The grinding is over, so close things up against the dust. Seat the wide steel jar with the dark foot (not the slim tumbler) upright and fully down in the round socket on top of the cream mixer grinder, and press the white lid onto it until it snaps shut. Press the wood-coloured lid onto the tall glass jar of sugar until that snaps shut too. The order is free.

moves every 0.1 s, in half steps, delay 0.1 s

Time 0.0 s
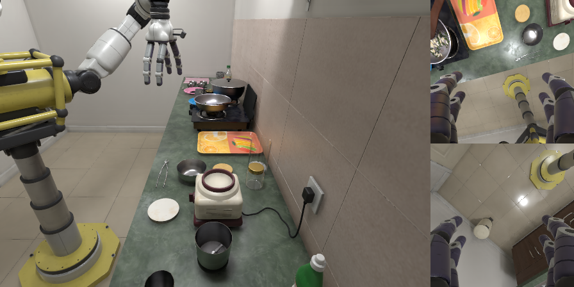C529 R236571270500600500564500576202t529383735i529616735m471616735r471384735e140522330 L447560523500600500475500403202t529617735i529383734m471383734r471617734e395496627

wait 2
L502502502
L505502505498500500500
L507504509
L509504511496500499500
L514506512496500499500e498514516
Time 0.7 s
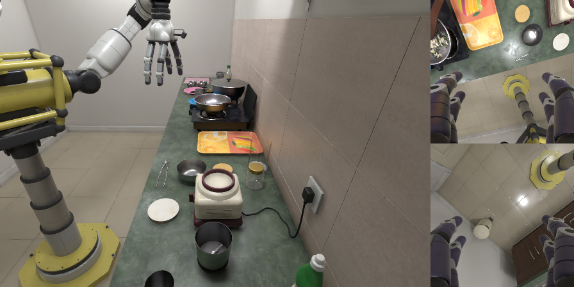C529 R236571270500600500564500576202t529383735i529616735m471616735r471384735e140522330 L447560524500600499475499403202t529617735i529383734m471383734r471617734e395498628

L516508516496500499500e496516519
L518510518494500499500e497522523
L521514520492500499500e499530526
L523516523492500499500e502532528
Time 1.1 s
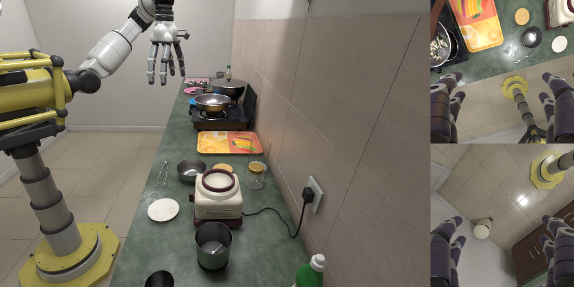C529 R236571270500600500564500576202t529383735i529616735m471616735r471384735e140522330 L451562527501600495475495403202t529617735i529383734m471383734r471617734e395502633

L525518523494500497500e502536530
L527520523492502497500e502540530
L527524523492502497500e504546532
L529526523492502497500e506548531
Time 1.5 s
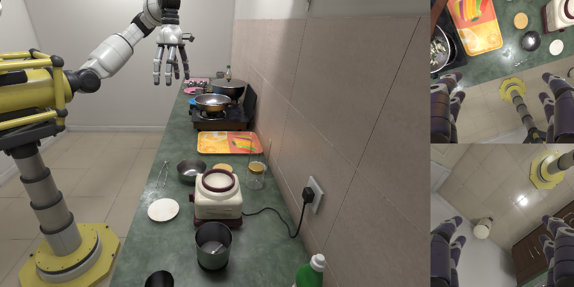C529 R236571270500600500564500576202t529383735i529616735m471616735r471384735e140523330 L456566531501599488474489404202t529617735i529383734m471383734r471617734e396510639

L531532520492502497500e506552531
L533536518490504497500e508556529
L532538514490504497500
L532538510489504495500
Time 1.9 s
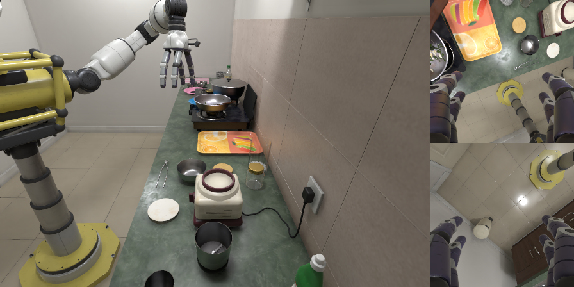C529 R236571270501600500564500576202t529383735i529616735m471616735r471384735e140523330 L463572535502598480472481406202t529617735i529383734m471383734r471617734e398523646

L531542502491506495500
L530544498491508495500
L531548492491508495500
L528548486489508495500e521568509
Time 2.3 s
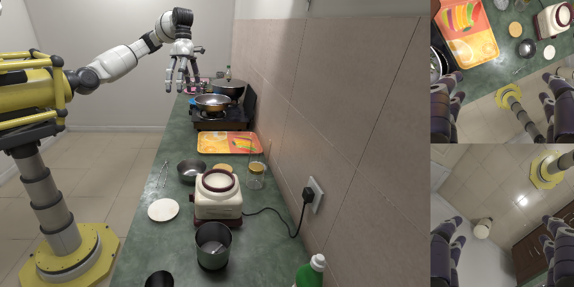C529 R236571270500600500564500576202t529383735i529616735m471616735r471384735e140522330 L468579536503596473467475409202t529617735i529383734m471383734r471617734e402537651

L529550478489510495500e527572505
L528550470489512495500e532574498
L525548462491512493500e531570494
L522546455491512493500e535570488
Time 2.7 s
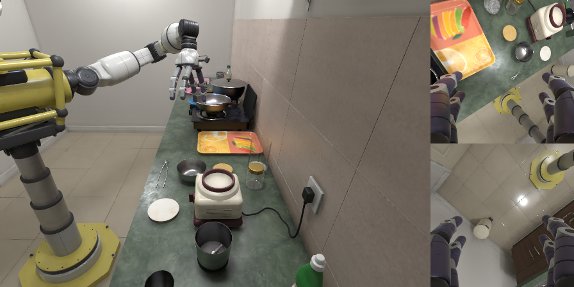C529 R236571270500600500564500576202t529383735i529616735m471616735r471384735e140522330 L476591531502593463459467415202t529617735i529383734m471383734r471617734e408552651

L519544447491514493500e538566481
L518544439491514491500e539562477
L517540431491516491500e541560471
L513534428491516491500e540552467
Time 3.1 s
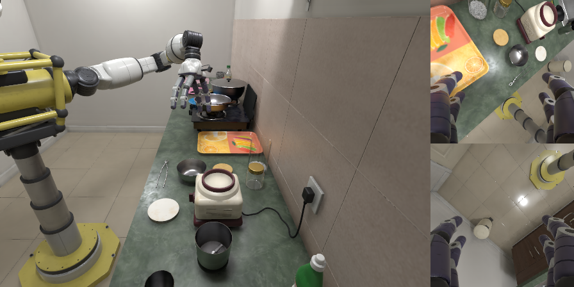C529 R236571270500600500564500576202t529383735i529616735m471616735r471384735e140522330 L480600520502590456449464422202t529617735i529383734m471383734r471617735e416567647

L510532424493518491500e542550462
Re496500501 L508528420493518489500e539540461
L504522417493518489500e539534461
L501518409490520487500e541532455
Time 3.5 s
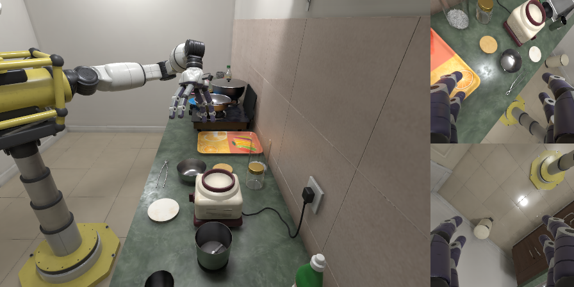C529 R236571270500600500564500576202t529383735i529616735m471616735r471384735e140521330 L482607505501588452437463432202t529617735i529383734m471383734r471617735e425579639

L500514403492520487500e542526450
L495512410494518487500e538522451
L491504416494516487500e533516456
L489504417492518487500e531508456
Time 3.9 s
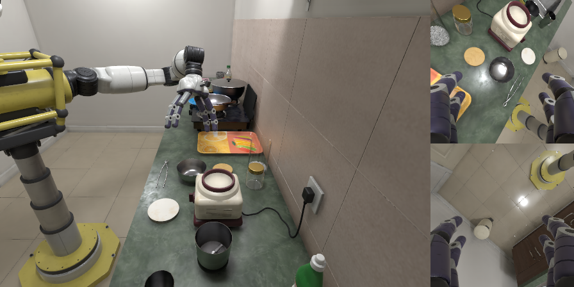C529 R236571270499600500564500576202t529383735i529616735m471616735r471384735e141521331 L482610486501585448425467443202t529617735i529383734m471383734r471617735e435585627

L489504417494518487500e530508454
L486500421494516487500e528506454
L484496425494514487500e525502459
L483496430494516487500e523500459
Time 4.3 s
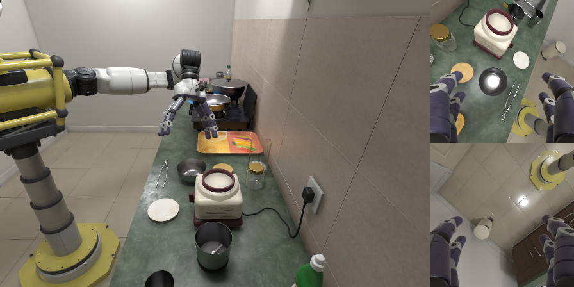C529 R236571270499600500564500576202t529383735i529616735m471616735r471384735e141521331 L480611468502584446415473455202t529617735i529383734m471383734r471617735e442588616

L483496434496514488500e521498461
L484494441497512490500e520494463
L483492446497512490500e516494470
L486492451497512490500e514496470
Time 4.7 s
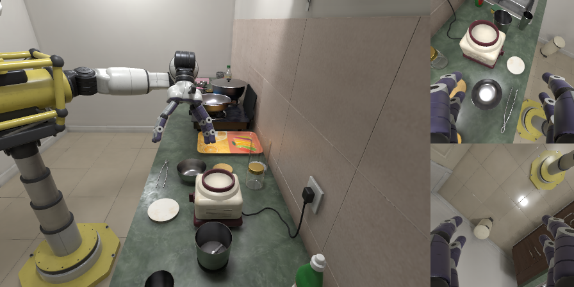C529 R236571270500600500564500576202t529383735i529616735m471616735r471384735e141522331 L476610454503583444409480465202t529617735i529383735m471383735r471617735e448587606

L487492457497510490500e511494476
L487494463497508492500e509494479
L488496467497508492500e508498481
L491496473497506494500e506496485
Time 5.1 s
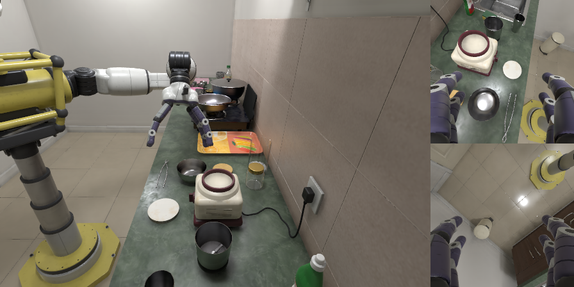C529 R236571270500600500564500576202t529383735i529616735m471616735r471384735e141522330 L473608444504582443405486472202t529617735i529383735m471383735r471617735e451586599

L492498481499504496500e505496491
L494498487500504498500e503496494
L499496492498502498500
L499500496
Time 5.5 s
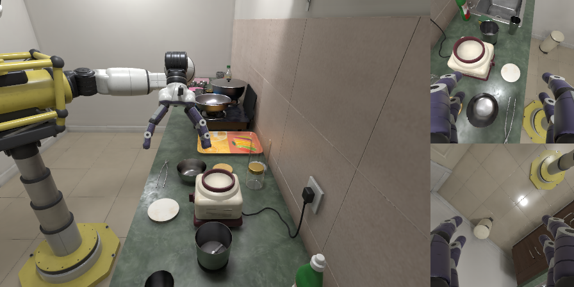C529 R236571270500600500564500576202t529383735i529616735m471616735r471384735e141522330 L471608440505582443403489477202t529617735i529383735m471383735r471617735e452585595

hold
L500500500
hold
hold
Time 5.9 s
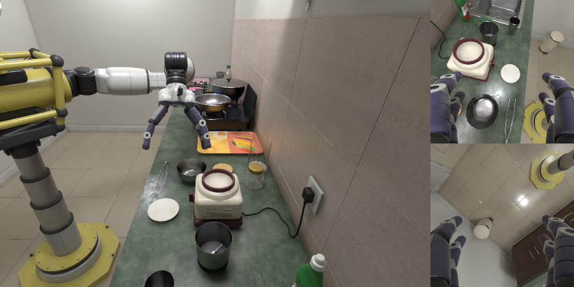C529 R236571270500600500564500576202t529383735i529616735m471616735r471384735e140522330 L471608439505581442403489477202t529617735i529383735m471383735r471617735e452585596

hold
L509500477502500500500t500490500i500510500m500510500r500490500
L520500453504502499500t500488500i500512500m500512500r500488500
L531500429506502499500t500490500i500511500m500511500r500489500
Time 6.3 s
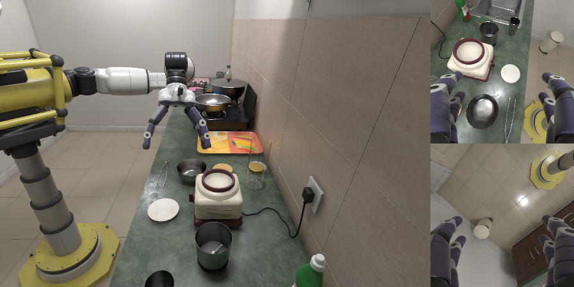C529 R236571270500600500564500576202t529383735i529616735m471616735r471384735e140522330 L472607438505581442403489476201t529614735i529387735m471387735r471613735e452585594

L538502419506502497500t500493500i500511500m500511500r500489500
L541498408505500495500t500494500i500511500m500511500r500489500
L544498400503500496500t500494500i500511500m500511500r500489500
L545500395505500495500t500494500i500511500m500511500r500489500
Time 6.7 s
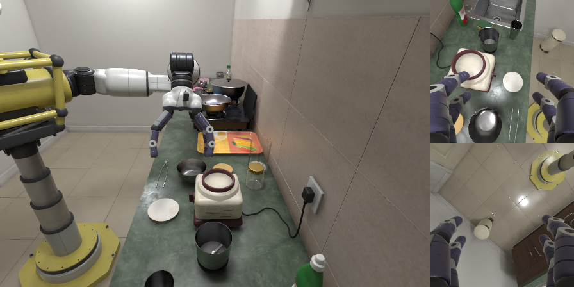C529 R236571270499600500564501576202t529383735i529616735m471616735r471384735e141521330 L479607422503584445403490479171t529600735i529403735m471403735r471597735e458585574

L547500395505500493500t500493500i500511500m500511500r500489500
L547496397503500494500t500492500i500504500m500504500r500496500
L546498399503498492500t500491500i500504500m500504500r500496500
L546502399503498492500t500498500i500501500m500501500r500499500
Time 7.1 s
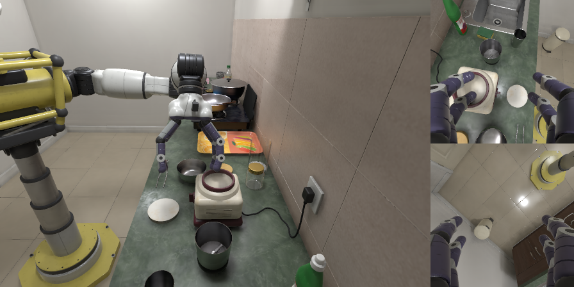C529 R236571270499600500564501576202t529383735i529616735m471616735r471384735e141521330 L489608400502586449402491481150t529591735i529415735m471415735r471585735e460582548

L545506397503498492500t500498500i500511500m500511500r500489500
L547512397503498492500t500497500i500501500m500501500r500499500
L546520401503498490500t500494500i500506500m500506500r500494500
L544534404503498490500t500497500i500496500m500496500r500504500
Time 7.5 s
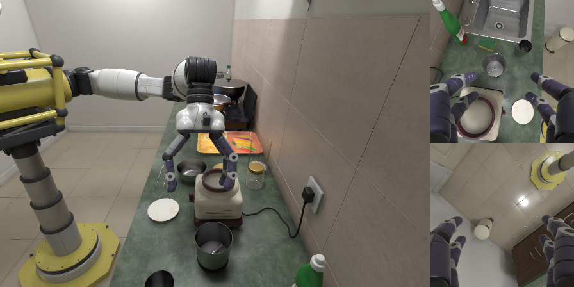C529 R236571270499600500564501576202t529383735i529616735m471616735r471384735e141521330 L498609379502588453402493482139t529586735i529421735m471421735r471579735e457577522

L539548412503498490500
L534560431503498490500
L524564453502498488500
L515560472
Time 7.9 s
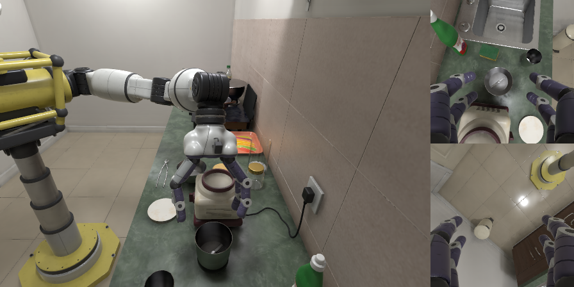C529 R236571270499600500564501576202t529383735i529616735m471616735r471384735e141521331 L506618362503590456401495484139t529583735i529418735m471418735r471582735e449574498

L508548487499498492500
L504526498499498494500
L502508500
hold
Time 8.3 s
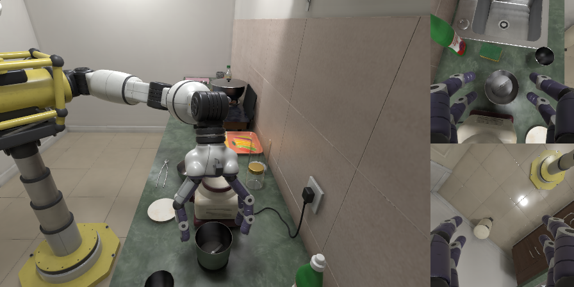C529 R236571270500600500564500576202t529383735i529616735m471616735r471384735e140522330 L508629358506590457401499483139t529583735i529418735m471418735r471582735e447578495

hold
L502526500t500492500i500505500m500505500r500495500
L502552500t500486500i500511500m500511500r500489500
L502568500i500511500m500511500r500489500
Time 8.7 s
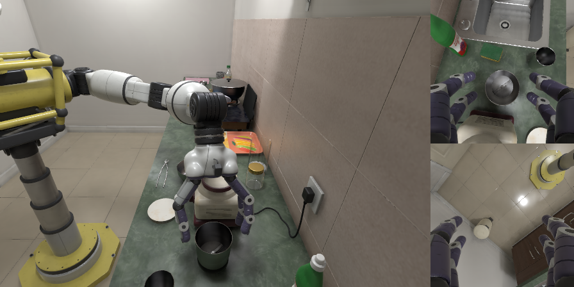C529 R236571270500600500564500576202t529383735i529616735m471616735r471384735e140522330 L508630358508590457401500483136t529581735i529419735m471419735r471581735e448579496

L500564500i500511500m500511500r500489500
L498550500t500498500i500512500m500512500r500488500
L500532500t500497500i500512500m500512500r500488500
L500516502t500489500i500512500m500512500r500488500
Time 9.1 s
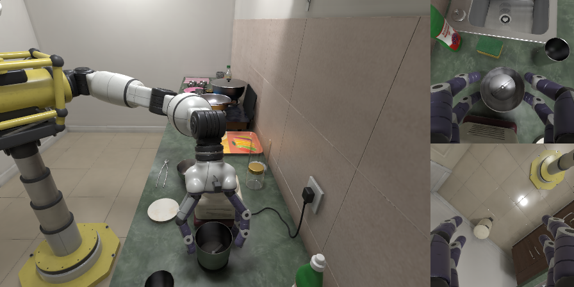C529 R236571270500600500564500576202t529383735i529616735m471616735r471384735e140522330 L508643358508590457401500483110t529569735i529434735m471434735r471566735e448585497

Lt500489500i500512500m500512500r500488500
Lt500488500i500505500m500505500r500501500
Lt500499499i500502499m500502499r500498499
L500500500t500496498i500508498m500508498r500491498
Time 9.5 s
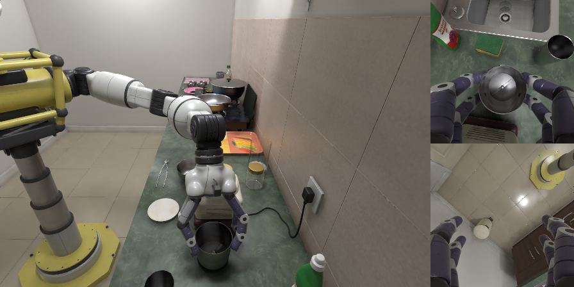C529 R236571270500600500564500576202t529383735i529616735m471616735r471384735e140522330 L508645358507590457401500483090t529559735i529443735m471443735r471559735e448587498

Lt500491498i500515497m500515497r500484497
Lt500488498i500518497m500518497r500481497
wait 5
L500496500
hold
hold
hold
L500478500
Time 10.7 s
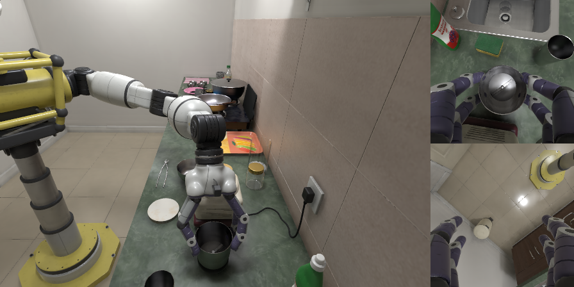C529 R236571270500600500564500576202t529383735i529616735m471616735r471384735e140522330 L508645358507590457401500483088t530558734i529444734m471445734r471557734e448586498

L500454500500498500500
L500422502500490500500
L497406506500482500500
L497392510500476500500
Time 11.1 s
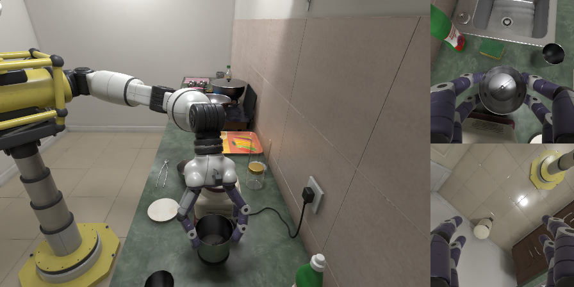C529 R236571270500600500564500576202t529383735i529616735m471616735r471384735e140522330 L508634358510590457402500478088t530558734i529444734m471445734r471557734e448582498

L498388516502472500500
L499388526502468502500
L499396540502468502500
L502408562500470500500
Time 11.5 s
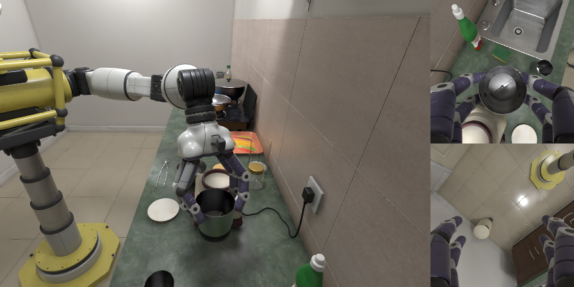C529 R236571270500600500564500576202t529383735i529616735m471616735r471384735e140522330 L509611363519590461410500457086t530557734i529445734m471445734r471557734e449570500

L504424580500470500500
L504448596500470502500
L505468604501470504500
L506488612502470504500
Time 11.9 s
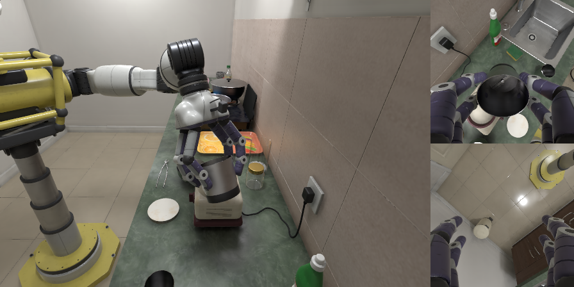C529 R236571270501600500564500576202t529383735i529616735m471616735r471384735e140522330 L510597380529589465422500437082t530555734i529448734m471448734r471555734e454563513

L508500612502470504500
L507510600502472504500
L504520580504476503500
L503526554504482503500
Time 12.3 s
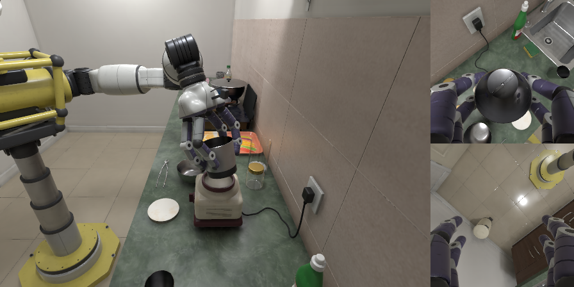C529 R236571270501600500564500576202t529383735i529616735m471616735r471384735e140522330 L511597402535589471438499422080t530555734i529449734m471449734r471554734e458565532

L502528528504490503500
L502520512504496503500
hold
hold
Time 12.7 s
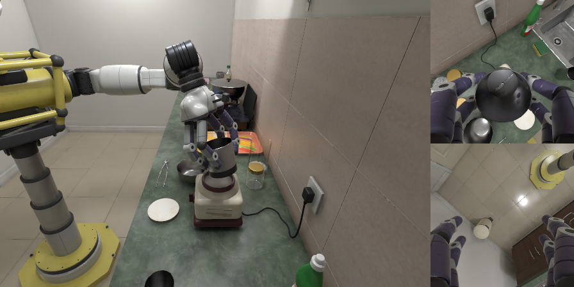C529 R236571270500600500564500576202t529383735i529616735m471616735r471384735e140522330 L512602408536590475443500418080t530555734i529449734m471449734r471554734e459567538

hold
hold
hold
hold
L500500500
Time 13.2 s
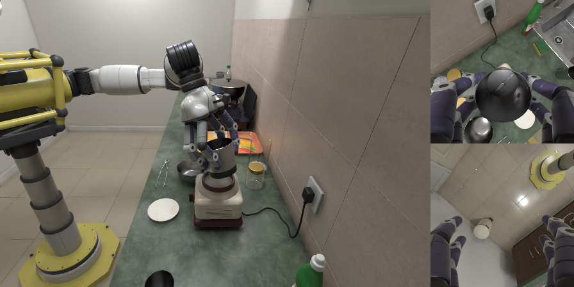C529 R236571270500600500564500576202t529383735i529616735m471616735r471384735e140522330 L512602408536590476443500418080t530555734i529449734m471449734r471554734e459567537

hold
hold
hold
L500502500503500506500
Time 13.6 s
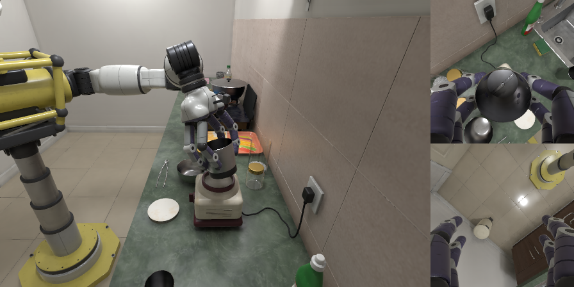C529 R236571270500600500564500576202t529383735i529616735m471616735r471384735e140522330 L512602408536590476443500418080t530555734i529449734m471449734r471554734e459567537

L502506500508500513500
L504512498512500519500
L504514498515498522500
L504514499515498522500
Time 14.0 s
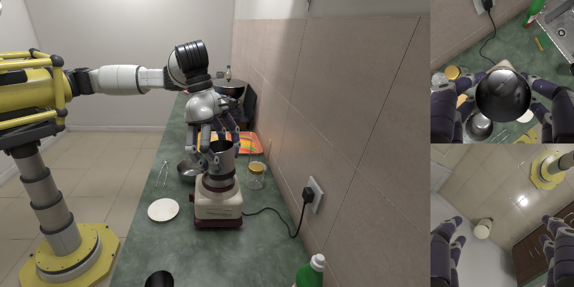C529 R236571270500600500564500576202t529383735i529616735m471616735r471384735e140522330 L512604408526595481443499418080t530555734i529449734m471449734r471554734e458566531

L504512499515500520500
L504510499512500515500
L502506498509498509500
L500502498506498503500
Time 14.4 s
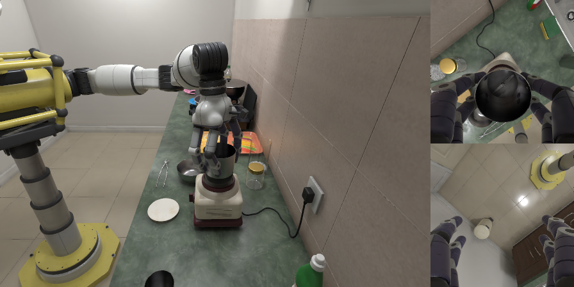C529 R236571270500600500564500576202t529383735i529616735m471616735r471384735e141521331 L512607409511599490443498418080t530555734i529449734m471449734r471554734e455563518

hold
L500498500
hold
hold
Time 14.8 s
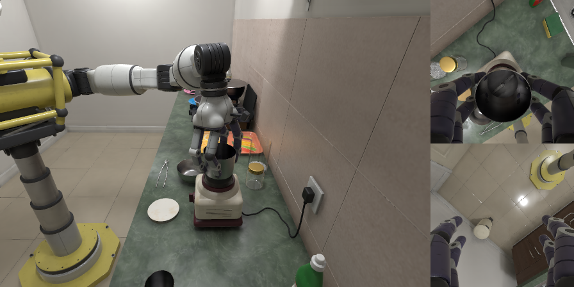C529 R236571270500600500564500576202t529383735i529616735m471616735r471384735e140522330 L512608408510599492444499417080t530555734i529449734m471449734r471554734e454562515

L500506500
L500514500
L500518500
L500518500
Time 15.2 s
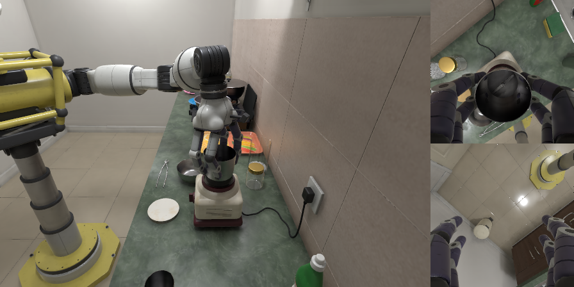C529 R236571270500600500564500576202t529383735i529616735m471616735r471384735e140522330 L512610408510599492444500417080t530555734i529449734m471449734r471554734e454563515

L500516500
L500514502
L500510502
L500508500
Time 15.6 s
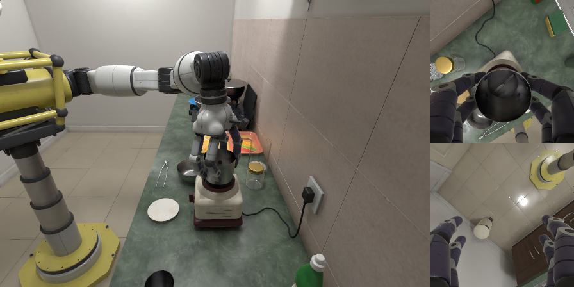C529 R236571270500600500564500576202t529383735i529616735m471616735r471384735e140522330 L512614409510599493444500417080t530555734i529449734m471449734r471554734e455565516

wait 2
L500502500t500497500i500506499m500506499r500492499
L500500500t500501500i500500501m500501500r500499500
Lt500502500i500498500m500498500r500502500
Lt500504500i500496500m500496500r500504500
Lt500510500i500488499m500487500r500511500
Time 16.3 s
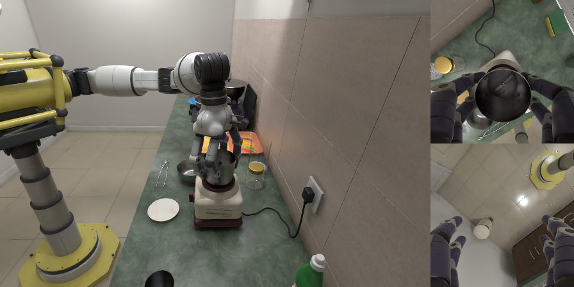C529 R236571270500600500564500576202t529383735i529616735m471616735r471384735e140522330 L512614408510599492444499417085t530557734i529446734m471447734r471556734e455565516

Lt500518500i500477499m500477500r500520500
Li500482500m500482500r500516500
Lt499507500m500491500r500508500
hold
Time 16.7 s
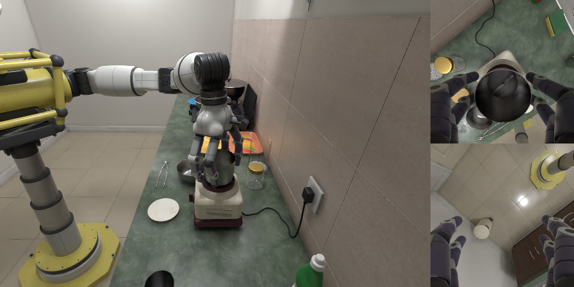C529 R236571270500600500564500576202t529383735i529616735m471616735r471384735e140522330 L512614408510599492444500417123t530574734i529426734m471426734r471574734e455565516

Lt500500501i500500501
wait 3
L500476500t500505500i500496500m500495501r500505501
L498452500t500512500i500488500m500488501r500512501
L492424499m500489500r500511500
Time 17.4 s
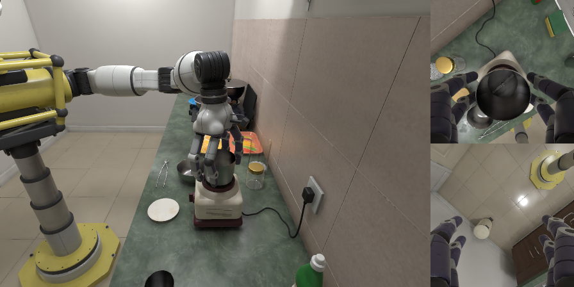C529 R236571270500600500564500576202t529383735i529616735m471616735r471384735e140522330 L512611408510599492444499417129t530578735i529423735m471422735r471578735e455565516

L486414500500498502500
L473406497502496502500
L457410495504494501500e481432480
L431430493504492501500e484426504
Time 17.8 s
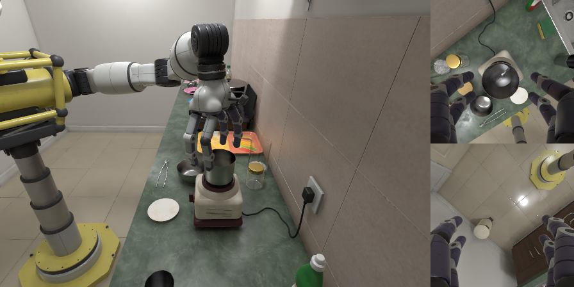C529 R236571270500600500564500576202t529383735i529616735m471616735r471384735e140522330 L508594408509599492445499416147t530586735i529414735m471414735r471586735e452556513

L411460495504492503500e489434526
L403502496502494504500e502470532
L401532497501494506500e508488531
L407554496501494508500e508498529
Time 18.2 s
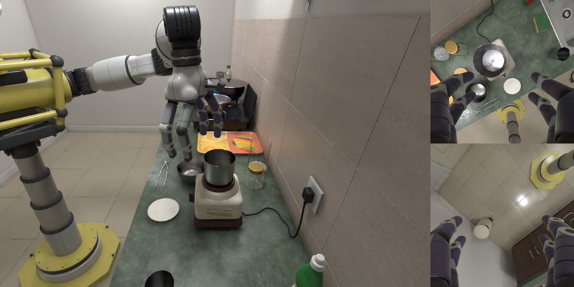C529 R235571270500600500564500576202t529383735i529616735m471616735r471384735e140522330 L490588407510599495450501413147t530586735i529413735m471413735r471587735e451543517

L413564495501494510500
L421576494501494510500
L431584497501494510500
L443592497501494510500
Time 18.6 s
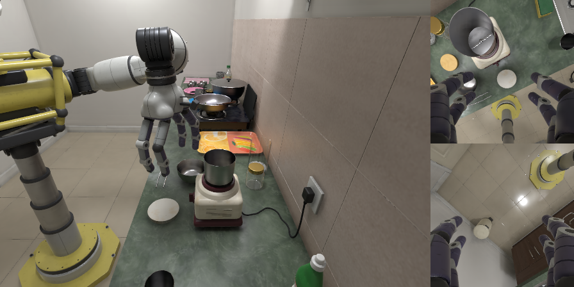C529 R236571270500600500564500576202t529383735i529616735m471616735r471384735e140522330 L472602406508600497455501411147t530586735i529413735m471413735r471587735e453545523

L453596498501494510500
L463604497503494510500
L469608498503494508500
L480610499501494508500e508548503
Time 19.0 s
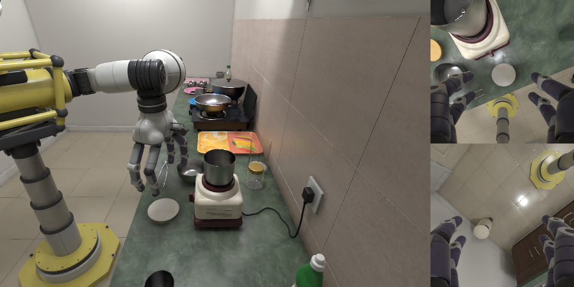C529 R236571270500600500564500576202t529383735i529616735m471616735r471384735e140522330 L463622406505600499460501408147t530586735i529413735m471413735r471587735e455555524

L486606500501494506500
L494598501499494504500
L498586500499496504500
L500566502
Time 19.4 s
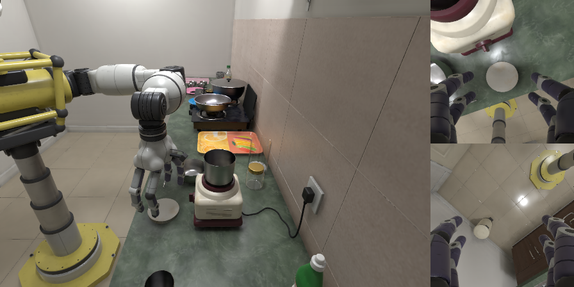C529 R236571270500600500564500576202t529383735i529616735m471616735r471384735e140522331 L460644406502600500464501407147t530586735i529413735m471413735r471587735e456565523

L500548500498498502500
L500526500
L500510500500498500500
hold
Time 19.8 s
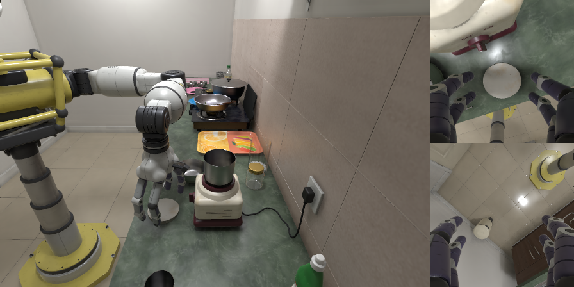C529 R236571270500600500564500576202t529383735i529616735m471616735r471384735e140522331 L460652406500600500466500406147t530586735i529413735m471413735r471587735e457570524

hold
L502526500t500490500i500505500m500506500r500494500
L502548500i500511500m500512500r500488500
L500550502t500491500i500511500m500512500r500488500
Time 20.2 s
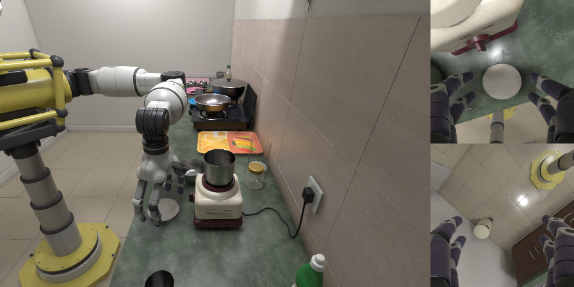C529 R235571270500600500564500576202t529383735i529616735m471616735r471384735e140522331 L460655406500600500466500406139t530580735i529416735m471417735r471583735e457571523

L500526500t500504500i500499500m500501500r500499500
L498508500t500501500i500503500m500503500r500497500
Lt500494500i500510500m500510500r500490500
Lt500487500i500518500m500518500r500482500
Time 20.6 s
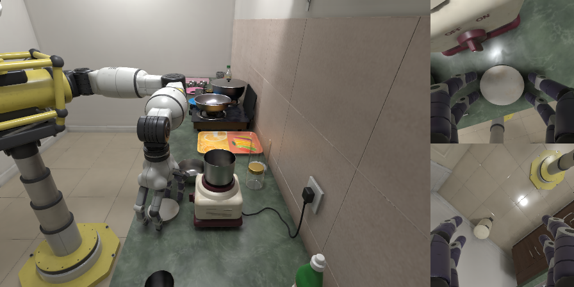C529 R236571270500600500564500576202t529383735i529616735m471616735r471384735e141522331 L460660406500600500466500406130t530579735i529423735m471425735r471576735e457574523

Lt500487499i500518499m500517499r500482499
Lt500498500i500503500m500503500r500497500
L500504502t500501500i500501500m500501500r500499500
Lt500496500i500507500m500507500r500492500
Lt500491499i500514499m500514499r500485499
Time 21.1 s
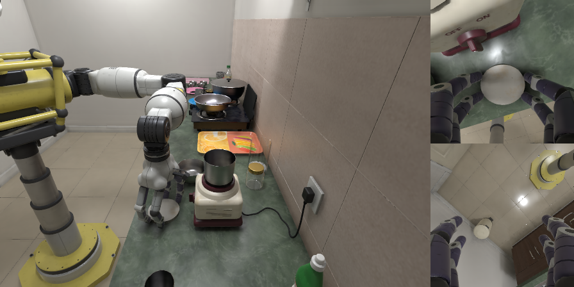C529 R236571270500600500564500576202t529383735i529616735m471616735r471384735e140522331 L460660406500600500466500406106t530568735i529436735m471436734r471566734e457574524

L500504500t500488499i500518498m500519498r500480498
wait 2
L500484500
L500460500
L500428500500498500500
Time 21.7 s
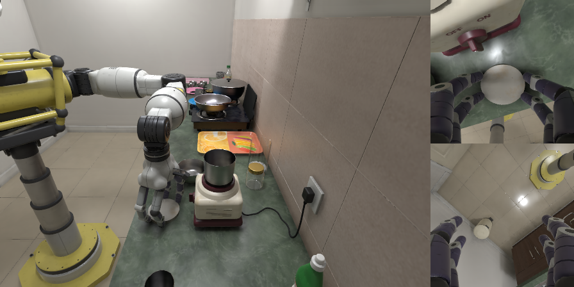C529 R236571270500600500564500576202t529383735i529616735m471616735r471384735e140522331 L460660406500600500466500406102t530565734i529438735m471438735r471564734e457574524

L500410500500494500500
L502394498500492500500e495446495
L500388500502490500500e491438493
L500386500502490500500
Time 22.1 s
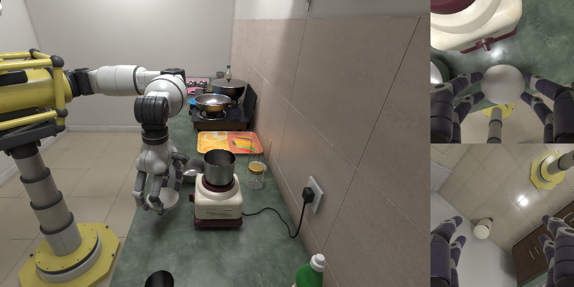C529 R236571270500600500564500576202t529383735i529616735m471616735r471384735e140522330 L460642406500600499469500405102t530565734i529438735m471438735r471564734e457566524

L504390499502490502500
L512386498500488502500
L520388499502488500500
L532394500502490500500
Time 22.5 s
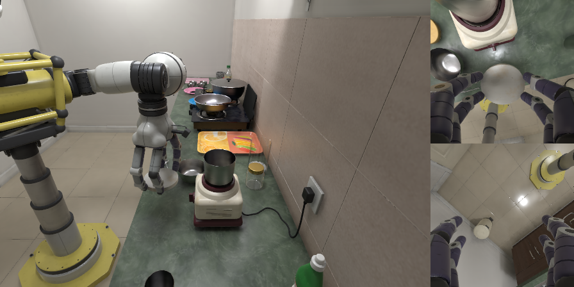C529 R236571270500600500564500576202t529383735i529616735m471616735r471384735e141522331 L461618406500600499477499403102t530565734i529438735m471438735r471564734e455554523

L546400500502490500500
L567416504502490500500
L585430503500488498500
L599460503500488498500
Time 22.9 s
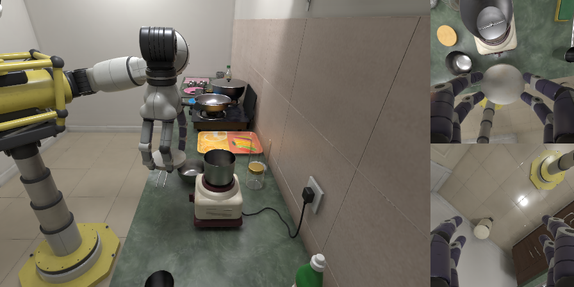C529 R236571270500600500564500576202t529383735i529616735m471616735r471384735e141522331 L470597406499600500485500401102t530565734i529438735m471438735r471564734e451545518

L611482504501488496500
L615498503501490496500
L613502504501490494500
L601508503501490492500
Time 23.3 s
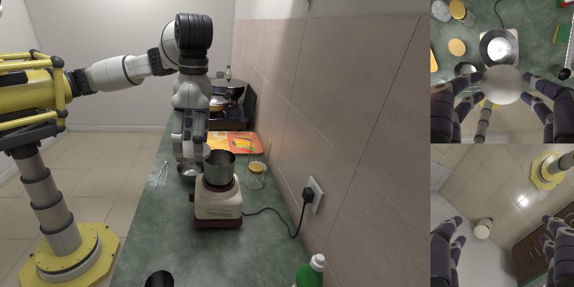C529 R236571270500600500564500576202t529383735i529616735m471616735r471384735e141522331 L492591407497600500493500400102t530565734i529438735m471438735r471564734e448542509

L587510503501490490500
L561514500501492490500
L540514501
L522512499501498492500
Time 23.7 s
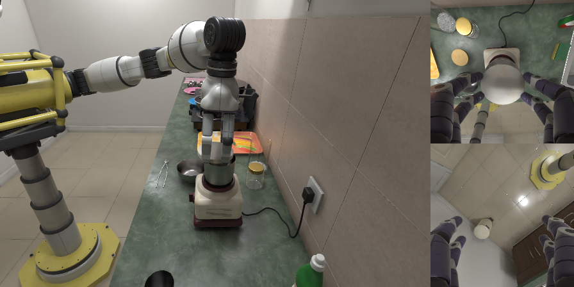C529 R236571270500600500564500576202t529383735i529616735m471616735r471384735e141522331 L510593408497600500499500400102t530565734i529438735m471438735r471564734e443543497

hold
hold
hold
Lt499488499i500520497m500521497r500478497
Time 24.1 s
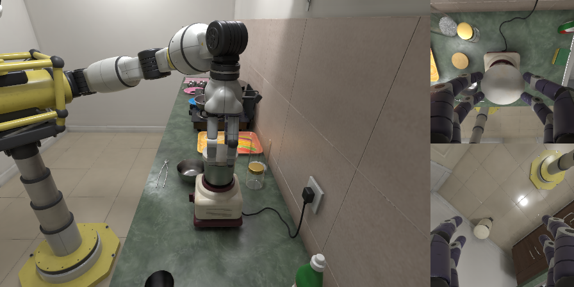C529 R236571270500600500564500576202t529383735i529616735m471616735r471384735e141522331 L512595408499600500500500400102t530565734i529438735m471438735r471564734e442543497

L502504500t499482498i500529495m500529495r500470495
L500508502t499481498i500530495m500530495r500468495
L500510502
L500510502
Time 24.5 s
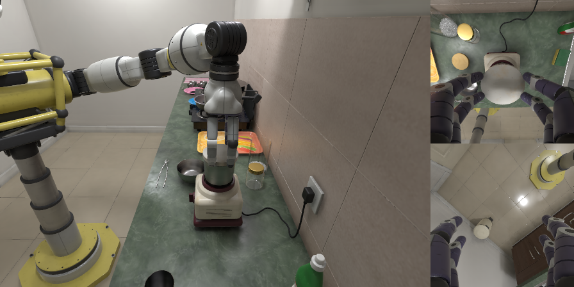C529 R236571270500600500564500576202t529383735i529616735m471616735r471384735e141522331 L513595408500600500500500400100t530565734i529439734m471439734r471564734e443543498

L500510500
L500508498
L500510498
L500512498
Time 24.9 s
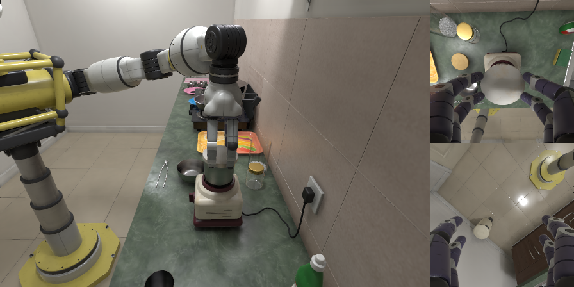C529 R236571270500600500564500576202t529383735i529616735m471616735r471384735e141522331 L513597408500600500500500400100t530565735i529439734m471439734r471564734e444544499

L502514500i500524496
L502522500t500489498i500521496r500475496
L504526499t500494499i500514498m500515498r500482498
L504530498t500497500i500509499m500511499r500486499
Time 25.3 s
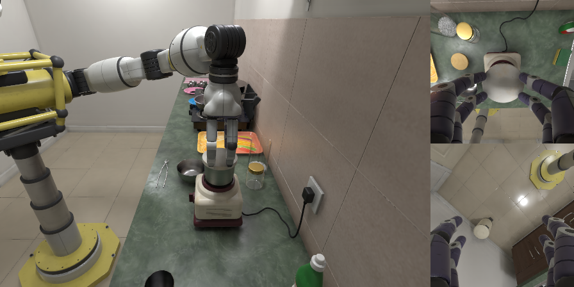C529 R235571270500600500564500576202t529383735i529616735m471616735r471384735e141522331 L512597409500600500500500400081t529554734i529448733m471447734r471557734e444544500

L504534498t500499500i500506500m500507499r500490499
L504504499500500500500t500502500i500503500m500504500r500493500
Li500502500m500503500r500494500
Lt500502501i500502500
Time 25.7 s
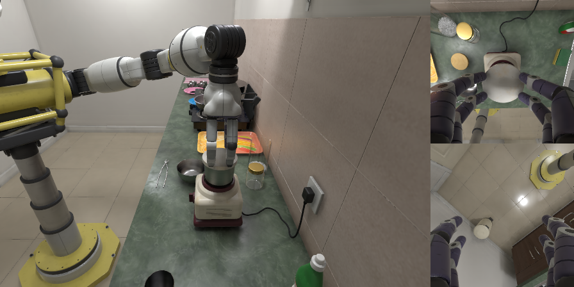C529 R235571270500600500564500576202t529383735i529616735m471616735r471384735e140522331 L512597408500600500500500400082t529555734i529447734m471447734r471557734e444544499

L500504500
hold
hold
L502498500
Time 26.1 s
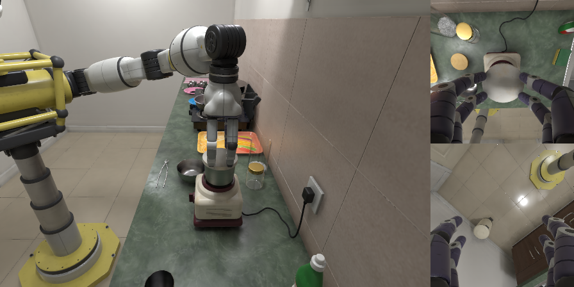C529 R236571270500600500564500576202t529383735i529616735m471616735r471384735e141522331 L512597408500600500500500400082t529555734i529448734m471447734r471557734e444544500

L502490502t500506500i500496500m500497500r500499500
L502470512t500516500i500484501m500485501r500511500
L502450530500492500500t500521501i500476501m500476501r500520500
L505452556500468502500t500516500i500479500m500479500r500519500
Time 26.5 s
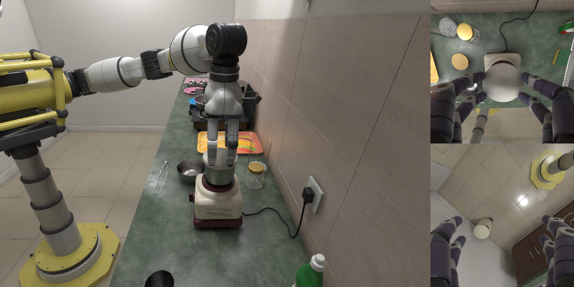C529 R236571270500600500564500576202t529383735i529616735m471616735r471384735e141522331 L513595409500600500500500400095t529563734i529442734m471442734r471560735e444543499

L512474577501440504500t500508500
L516494591499426506500
L512504593497424506500r500502500
L510508592497426506500
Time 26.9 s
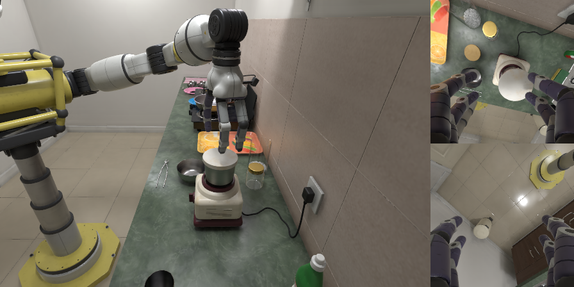C529 R236571270501600500564500576202t529383735i529616735m471616735r471384735e140523331 L514588421500600500530500404131t529579735i529422735m471422734r471578735e449541514

L509514590497426508500
L511522587497428508500
L511528589497426506500
L509536584495426507500
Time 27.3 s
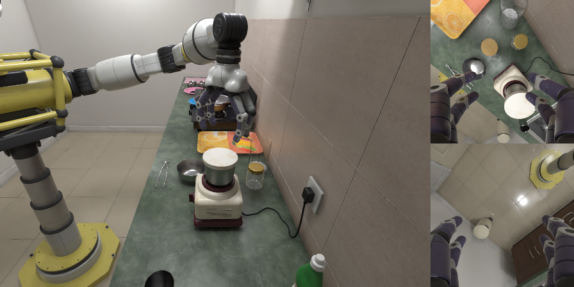C529 R236571270501600500564499576202t529383735i529616735m471616735r471384735e140523331 L517590442499600496580498440132t529579735i529421734m471421734r471579735e455544537

L508544578495426507500
L507558570495428507500
L506566564495426505500e503530584
L505574556495428505500e498530579
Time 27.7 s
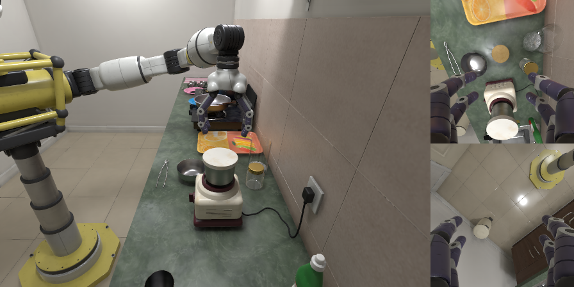C529 R236571270501600500564500576202t529383735i529616735m471616735r471384735e140523331 L519599458501600492600498492132t529579735i529421734m471421734r471579735e457551559

L504576544494428503500
L503586536496426502500
L501586526496428501500
L500588518496428501500
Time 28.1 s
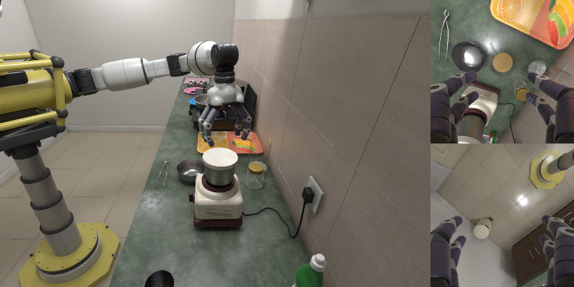C529 R236571270501600500564500576202t529383735i529616735m471616735r471384735e140523331 L520615468506599491589499546132t529579735i529421734m471421734r471579735e456557574

L500588512496428499500
L499590506496428499500
L498590502496428499500e501522508
L500578500498436498500
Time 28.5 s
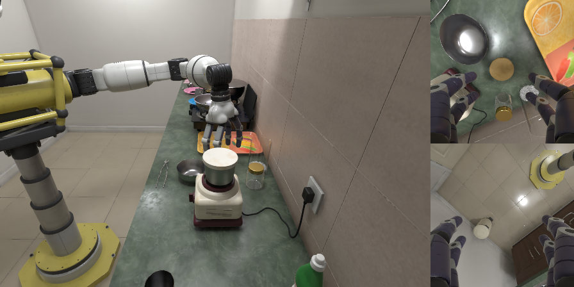C529 R236571270500600500564500576202t529383735i529616735m471616735r471384735e141522331 L520634471512599494550499586132t529579735i529421734m471421734r471579735e456564580

L500570498498442498500
L498554498498456498500
L498542500500468498500
L498520500500484498500
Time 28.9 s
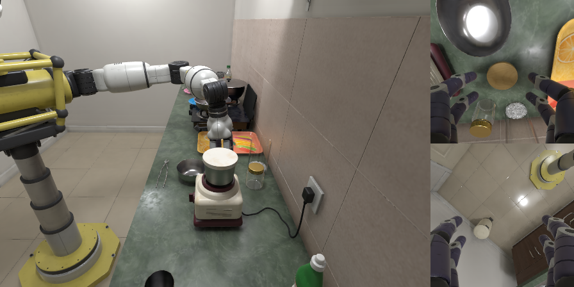C529 R236571270500600500564500576202t529383735i529616735m471616735r471384735e141522331 L520649471515599499509500600132t529579735i529421734m471421734r471579735e457568578

hold
L500500500
hold
L500504500t500493500i500506500m500507500r500494500
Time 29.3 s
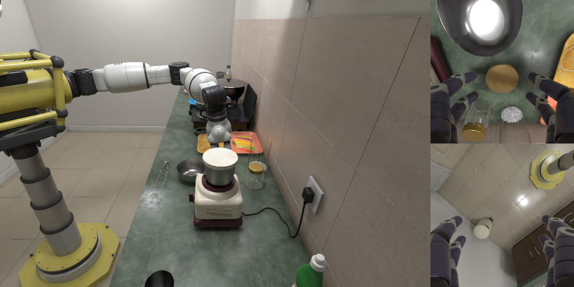C529 R236571270500600500564500576202t529383735i529616735m471616735r471384735e141522331 L520651471516599500501500600132t529579735i529421734m471421734r471579735e457569578

L498522500t500487500i500512500m500513500r500488500
L496540501i500512500m500513500r500488500
L496542501t500494500i500512500m500512500r500488500
L500528498t500490500i500512500m500512500r500488500
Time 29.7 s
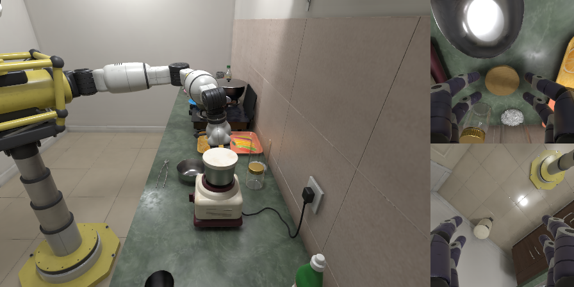C529 R236571270500600500564500576202t529383735i529616735m471616735r471384735e141522331 L520656471516599500502500600110t529567735i529431734m471432734r471569735e457571578

L500512500t500489500i500512500m500512500r500488500
Lt500488500i500512500m500512500r500488500
Lt500488500i500512500m500512500r500488500
R500500500 Lt500499500i500512500m500499500r500495500
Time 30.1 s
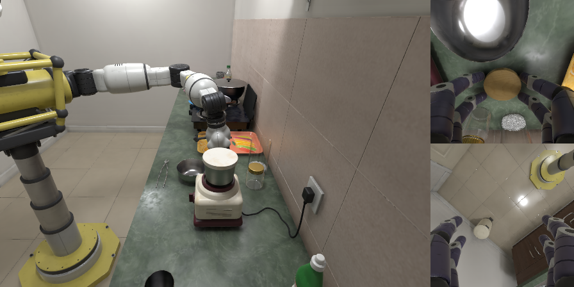C529 R236571270500600500564500576202t529383735i529616735m471616735r471384735e141522331 L520659471516599499502500600087t529556735i529443734m471447734r471554735e457572578

L498506500t500497499i500503499m500503499r500497499
Lt500491498i500512498m500513498r500489498
Lt500484497i500519496m500521496r500480495
Lt500483497i500523496m500523495r500477495
L500502502r500479495
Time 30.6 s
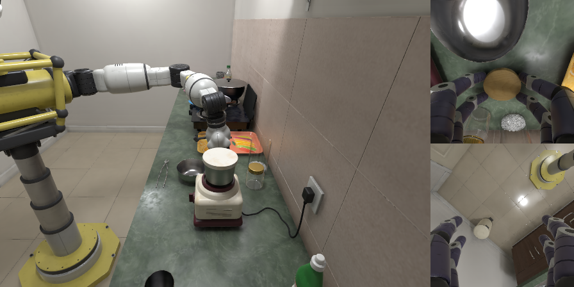C529 R235571270500600500564500576202t529383735i529616735m471616735r471384735e140522331 L520659471516599499502500600081t529554734i529447734m471449734r471550734e457572578

L500486502
L500462502
L500432500e498472500
L502414498e499462492
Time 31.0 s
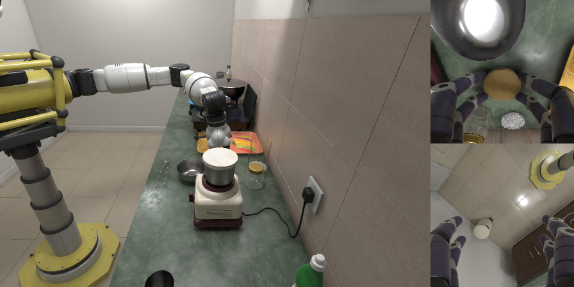C529 R236571270500600500564500576202t529383735i529616735m471616735r471384735e140522331 L520656471516599500502500600080t530553734i529447734m471450734r471549734e457571579

L508400499500498500500
L514396502
L525394505502498502500
L533400508502498502500
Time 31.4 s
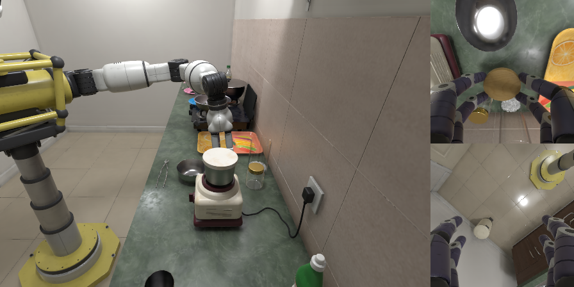C529 R236571270500600500564500576202t529383735i529616735m471616735r471384735e141522331 L521636471517599499501501600080t530553734i529447734m471450734r471549734e457564578

L552408510
L567422516502496500500
L585446519e502470455
R502500500 L600470522
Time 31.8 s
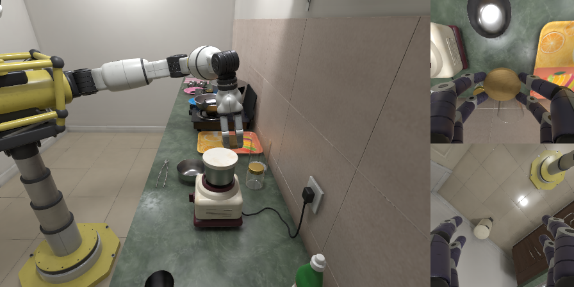C529 R235571270500600500564500576202t529383735i529616735m471616735r471384735e141522331 L531617473515599499500501600080t530553734i529447734m471450734r471549734e457557572

L604492523501496496500
L604502523
L593508520
L579510518503498492500
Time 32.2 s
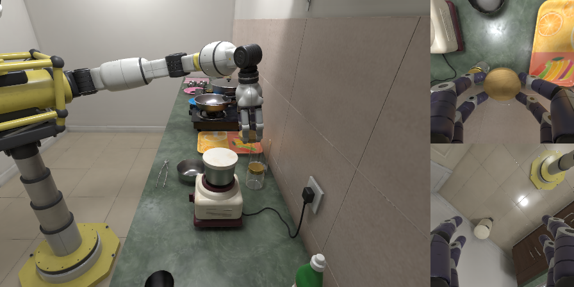C529 R236571270499600500564500576202t529383735i529616735m471616735r471384735e141522331 L552613478512599499498501600080t530553734i529447734m471450734r471549734e458554558

L558514513
L539514507
L521510503
L508504501
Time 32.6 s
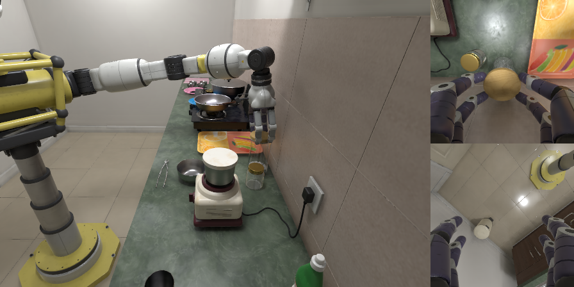C529 R236571270500600500564500576202t529383735i529616735m471616735r471384735e141522331 L564616481513599499498501600080t530553734i529447734m471450734r471549734e458555547

hold
L502500500501498496500
L500500500
hold
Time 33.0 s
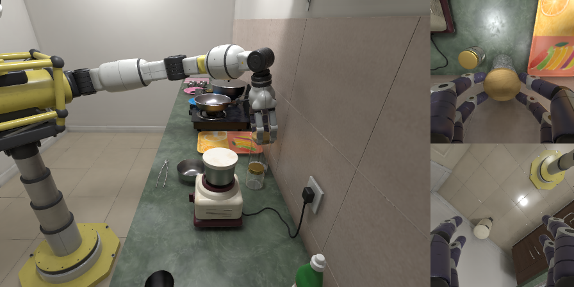C529 R236571270500600500564500576202t529383735i529616735m471616735r471384735e141522331 L565617481516599501497500600080t530553734i529447734m471450734r471549734e458555548

Lt500482496i500526494m500526494r500476494
L498504502t500480495i500529493m500528493r500473493
L496508502m500529493
L498510500
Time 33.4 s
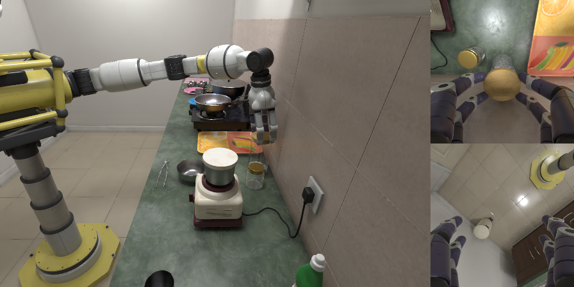C529 R236571270500600500564500576202t529383735i529616735m471616735r471384735e141522331 L565616481517599501497500600080t530553734i529447734m471450734r471549734e458555549

L500510500i500530493
L500512498498500502500
L500512500
L500512500
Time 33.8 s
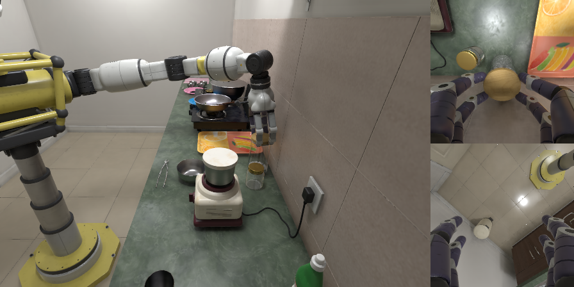C529 R236571270500600500564500576202t529383735i529616735m471616735r471384735e141522331 L565619481516599501497500600080t530553734i529447734m471450734r471549734e458557550

L500512500
L500512500
L500514500
L500514500
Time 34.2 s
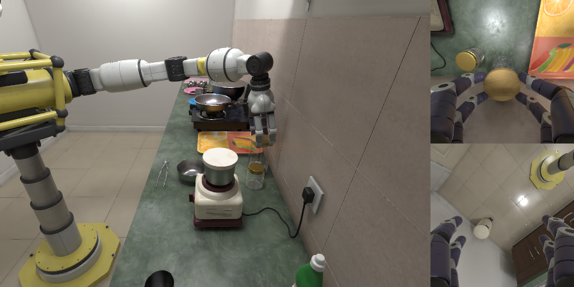C529 R235571270500600500564500576202t529383735i529616735m471616735r471384735e141522331 L565621481516599500497501600080t530553734i529447734m471450734r471549734e459558550

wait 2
L500508500t500490498i500515497m500515497r500486497
L500504500t500500501i500501500m500501500r500499500
Lt500502500i500498500m500498500r500502500
R500500500 Lt500504500i500496500m500496500r500503500
Lt500510499i500490500m500488500r500512500
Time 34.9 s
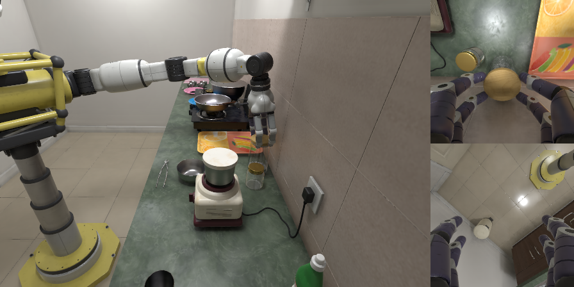C529 R236571270500600500564500576202t529383735i529616735m471616735r471384735e141522331 L565621481516599500497501600083t530555735i529446734m471448734r471551734e459558551

Lt500517500i500481500m500479500r500522500
Lt500511500i500487500m500484500r500517500
Li500494500m500493500r500508500
hold
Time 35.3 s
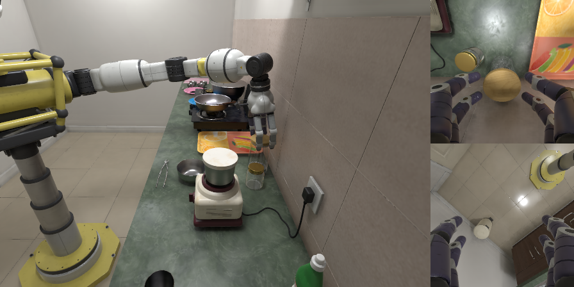C529 R236571270500600500564500576202t529383735i529616735m471616735r471384735e140522331 L565621481516599500497500600115t530570734i529430734m471430734r471570734e459558551

Lr500499500
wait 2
L492482503t499502500i500498500m500499500r500502500
L481462506
L461444511
L446444517
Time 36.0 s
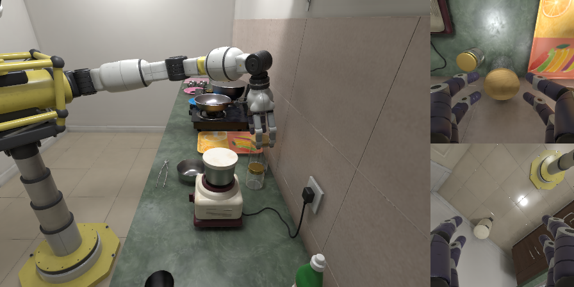C529 R236571270500600500564500576202t529383735i529616735m471616735r471384735e140522331 L563618482516599500497500600118t529572734i529428734m471429734r471572734e458556553

L434446520
L426446523
L420444524e486478564
L418448525
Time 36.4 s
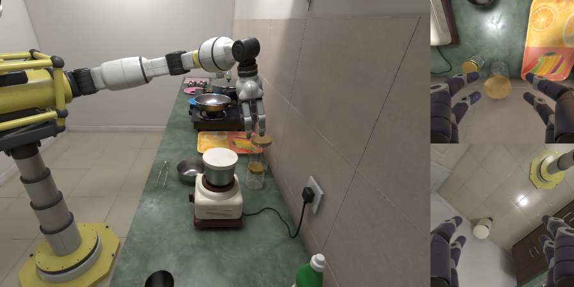C529 R236571270501600500564500576202t529383735i529616735m471616735r471384735e140523331 L550606486518598500496500600119t529572734i529428734m471429734r471572734e456553568

L424456524
L434462520
L448472517
L461478511
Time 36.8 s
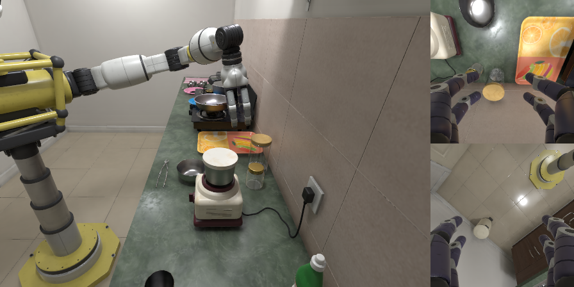C529 R235571270501600500564500576202t529383735i529616735m471616735r471384735e140523331 L536597490519598500497501600119t529572734i529428734m471429734r471572734e453550581

L481490506
hold
hold
L500502500
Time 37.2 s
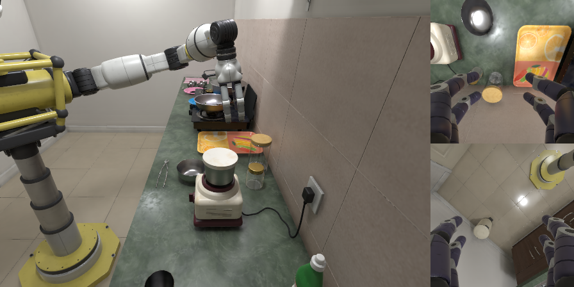C529 R235571270500600500564500576202t529383735i529616735m471616735r471384735e140522331 L529593492517599500497501600119t529572734i529428734m471429734r471572734e453549584

L498500500
hold
hold
hold
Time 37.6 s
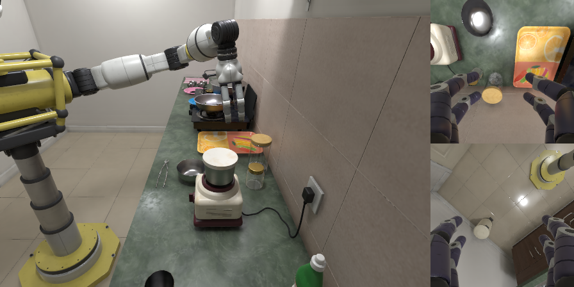C529 R236571270500600500564500576202t529383735i529616735m471616735r471384735e141522331 L529593492516599500497500600119t529572734i529428734m471429734r471572734e453549583

hold
hold
hold
hold
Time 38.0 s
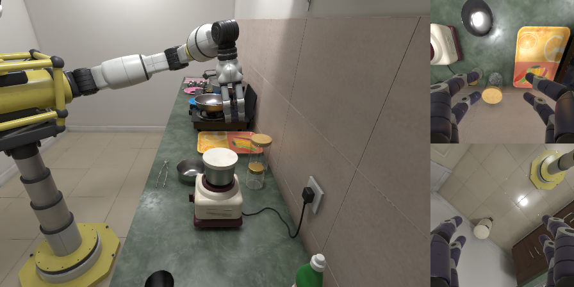C529 R236571270500600500564500576202t529383735i529616735m471616735r471384735e141522331 L529593492516599500497500600119t529572734i529428734m471429734r471572734e453549583

hold
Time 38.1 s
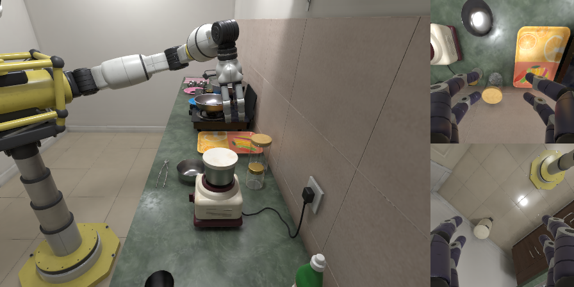C529 R236571270500600500564500576202t529383735i529616735m471616735r471384735e141522331 L529593492516599500497500600119t529572734i529428734m471429734r471572734e453549583

hold
hold
hold
hold
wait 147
done
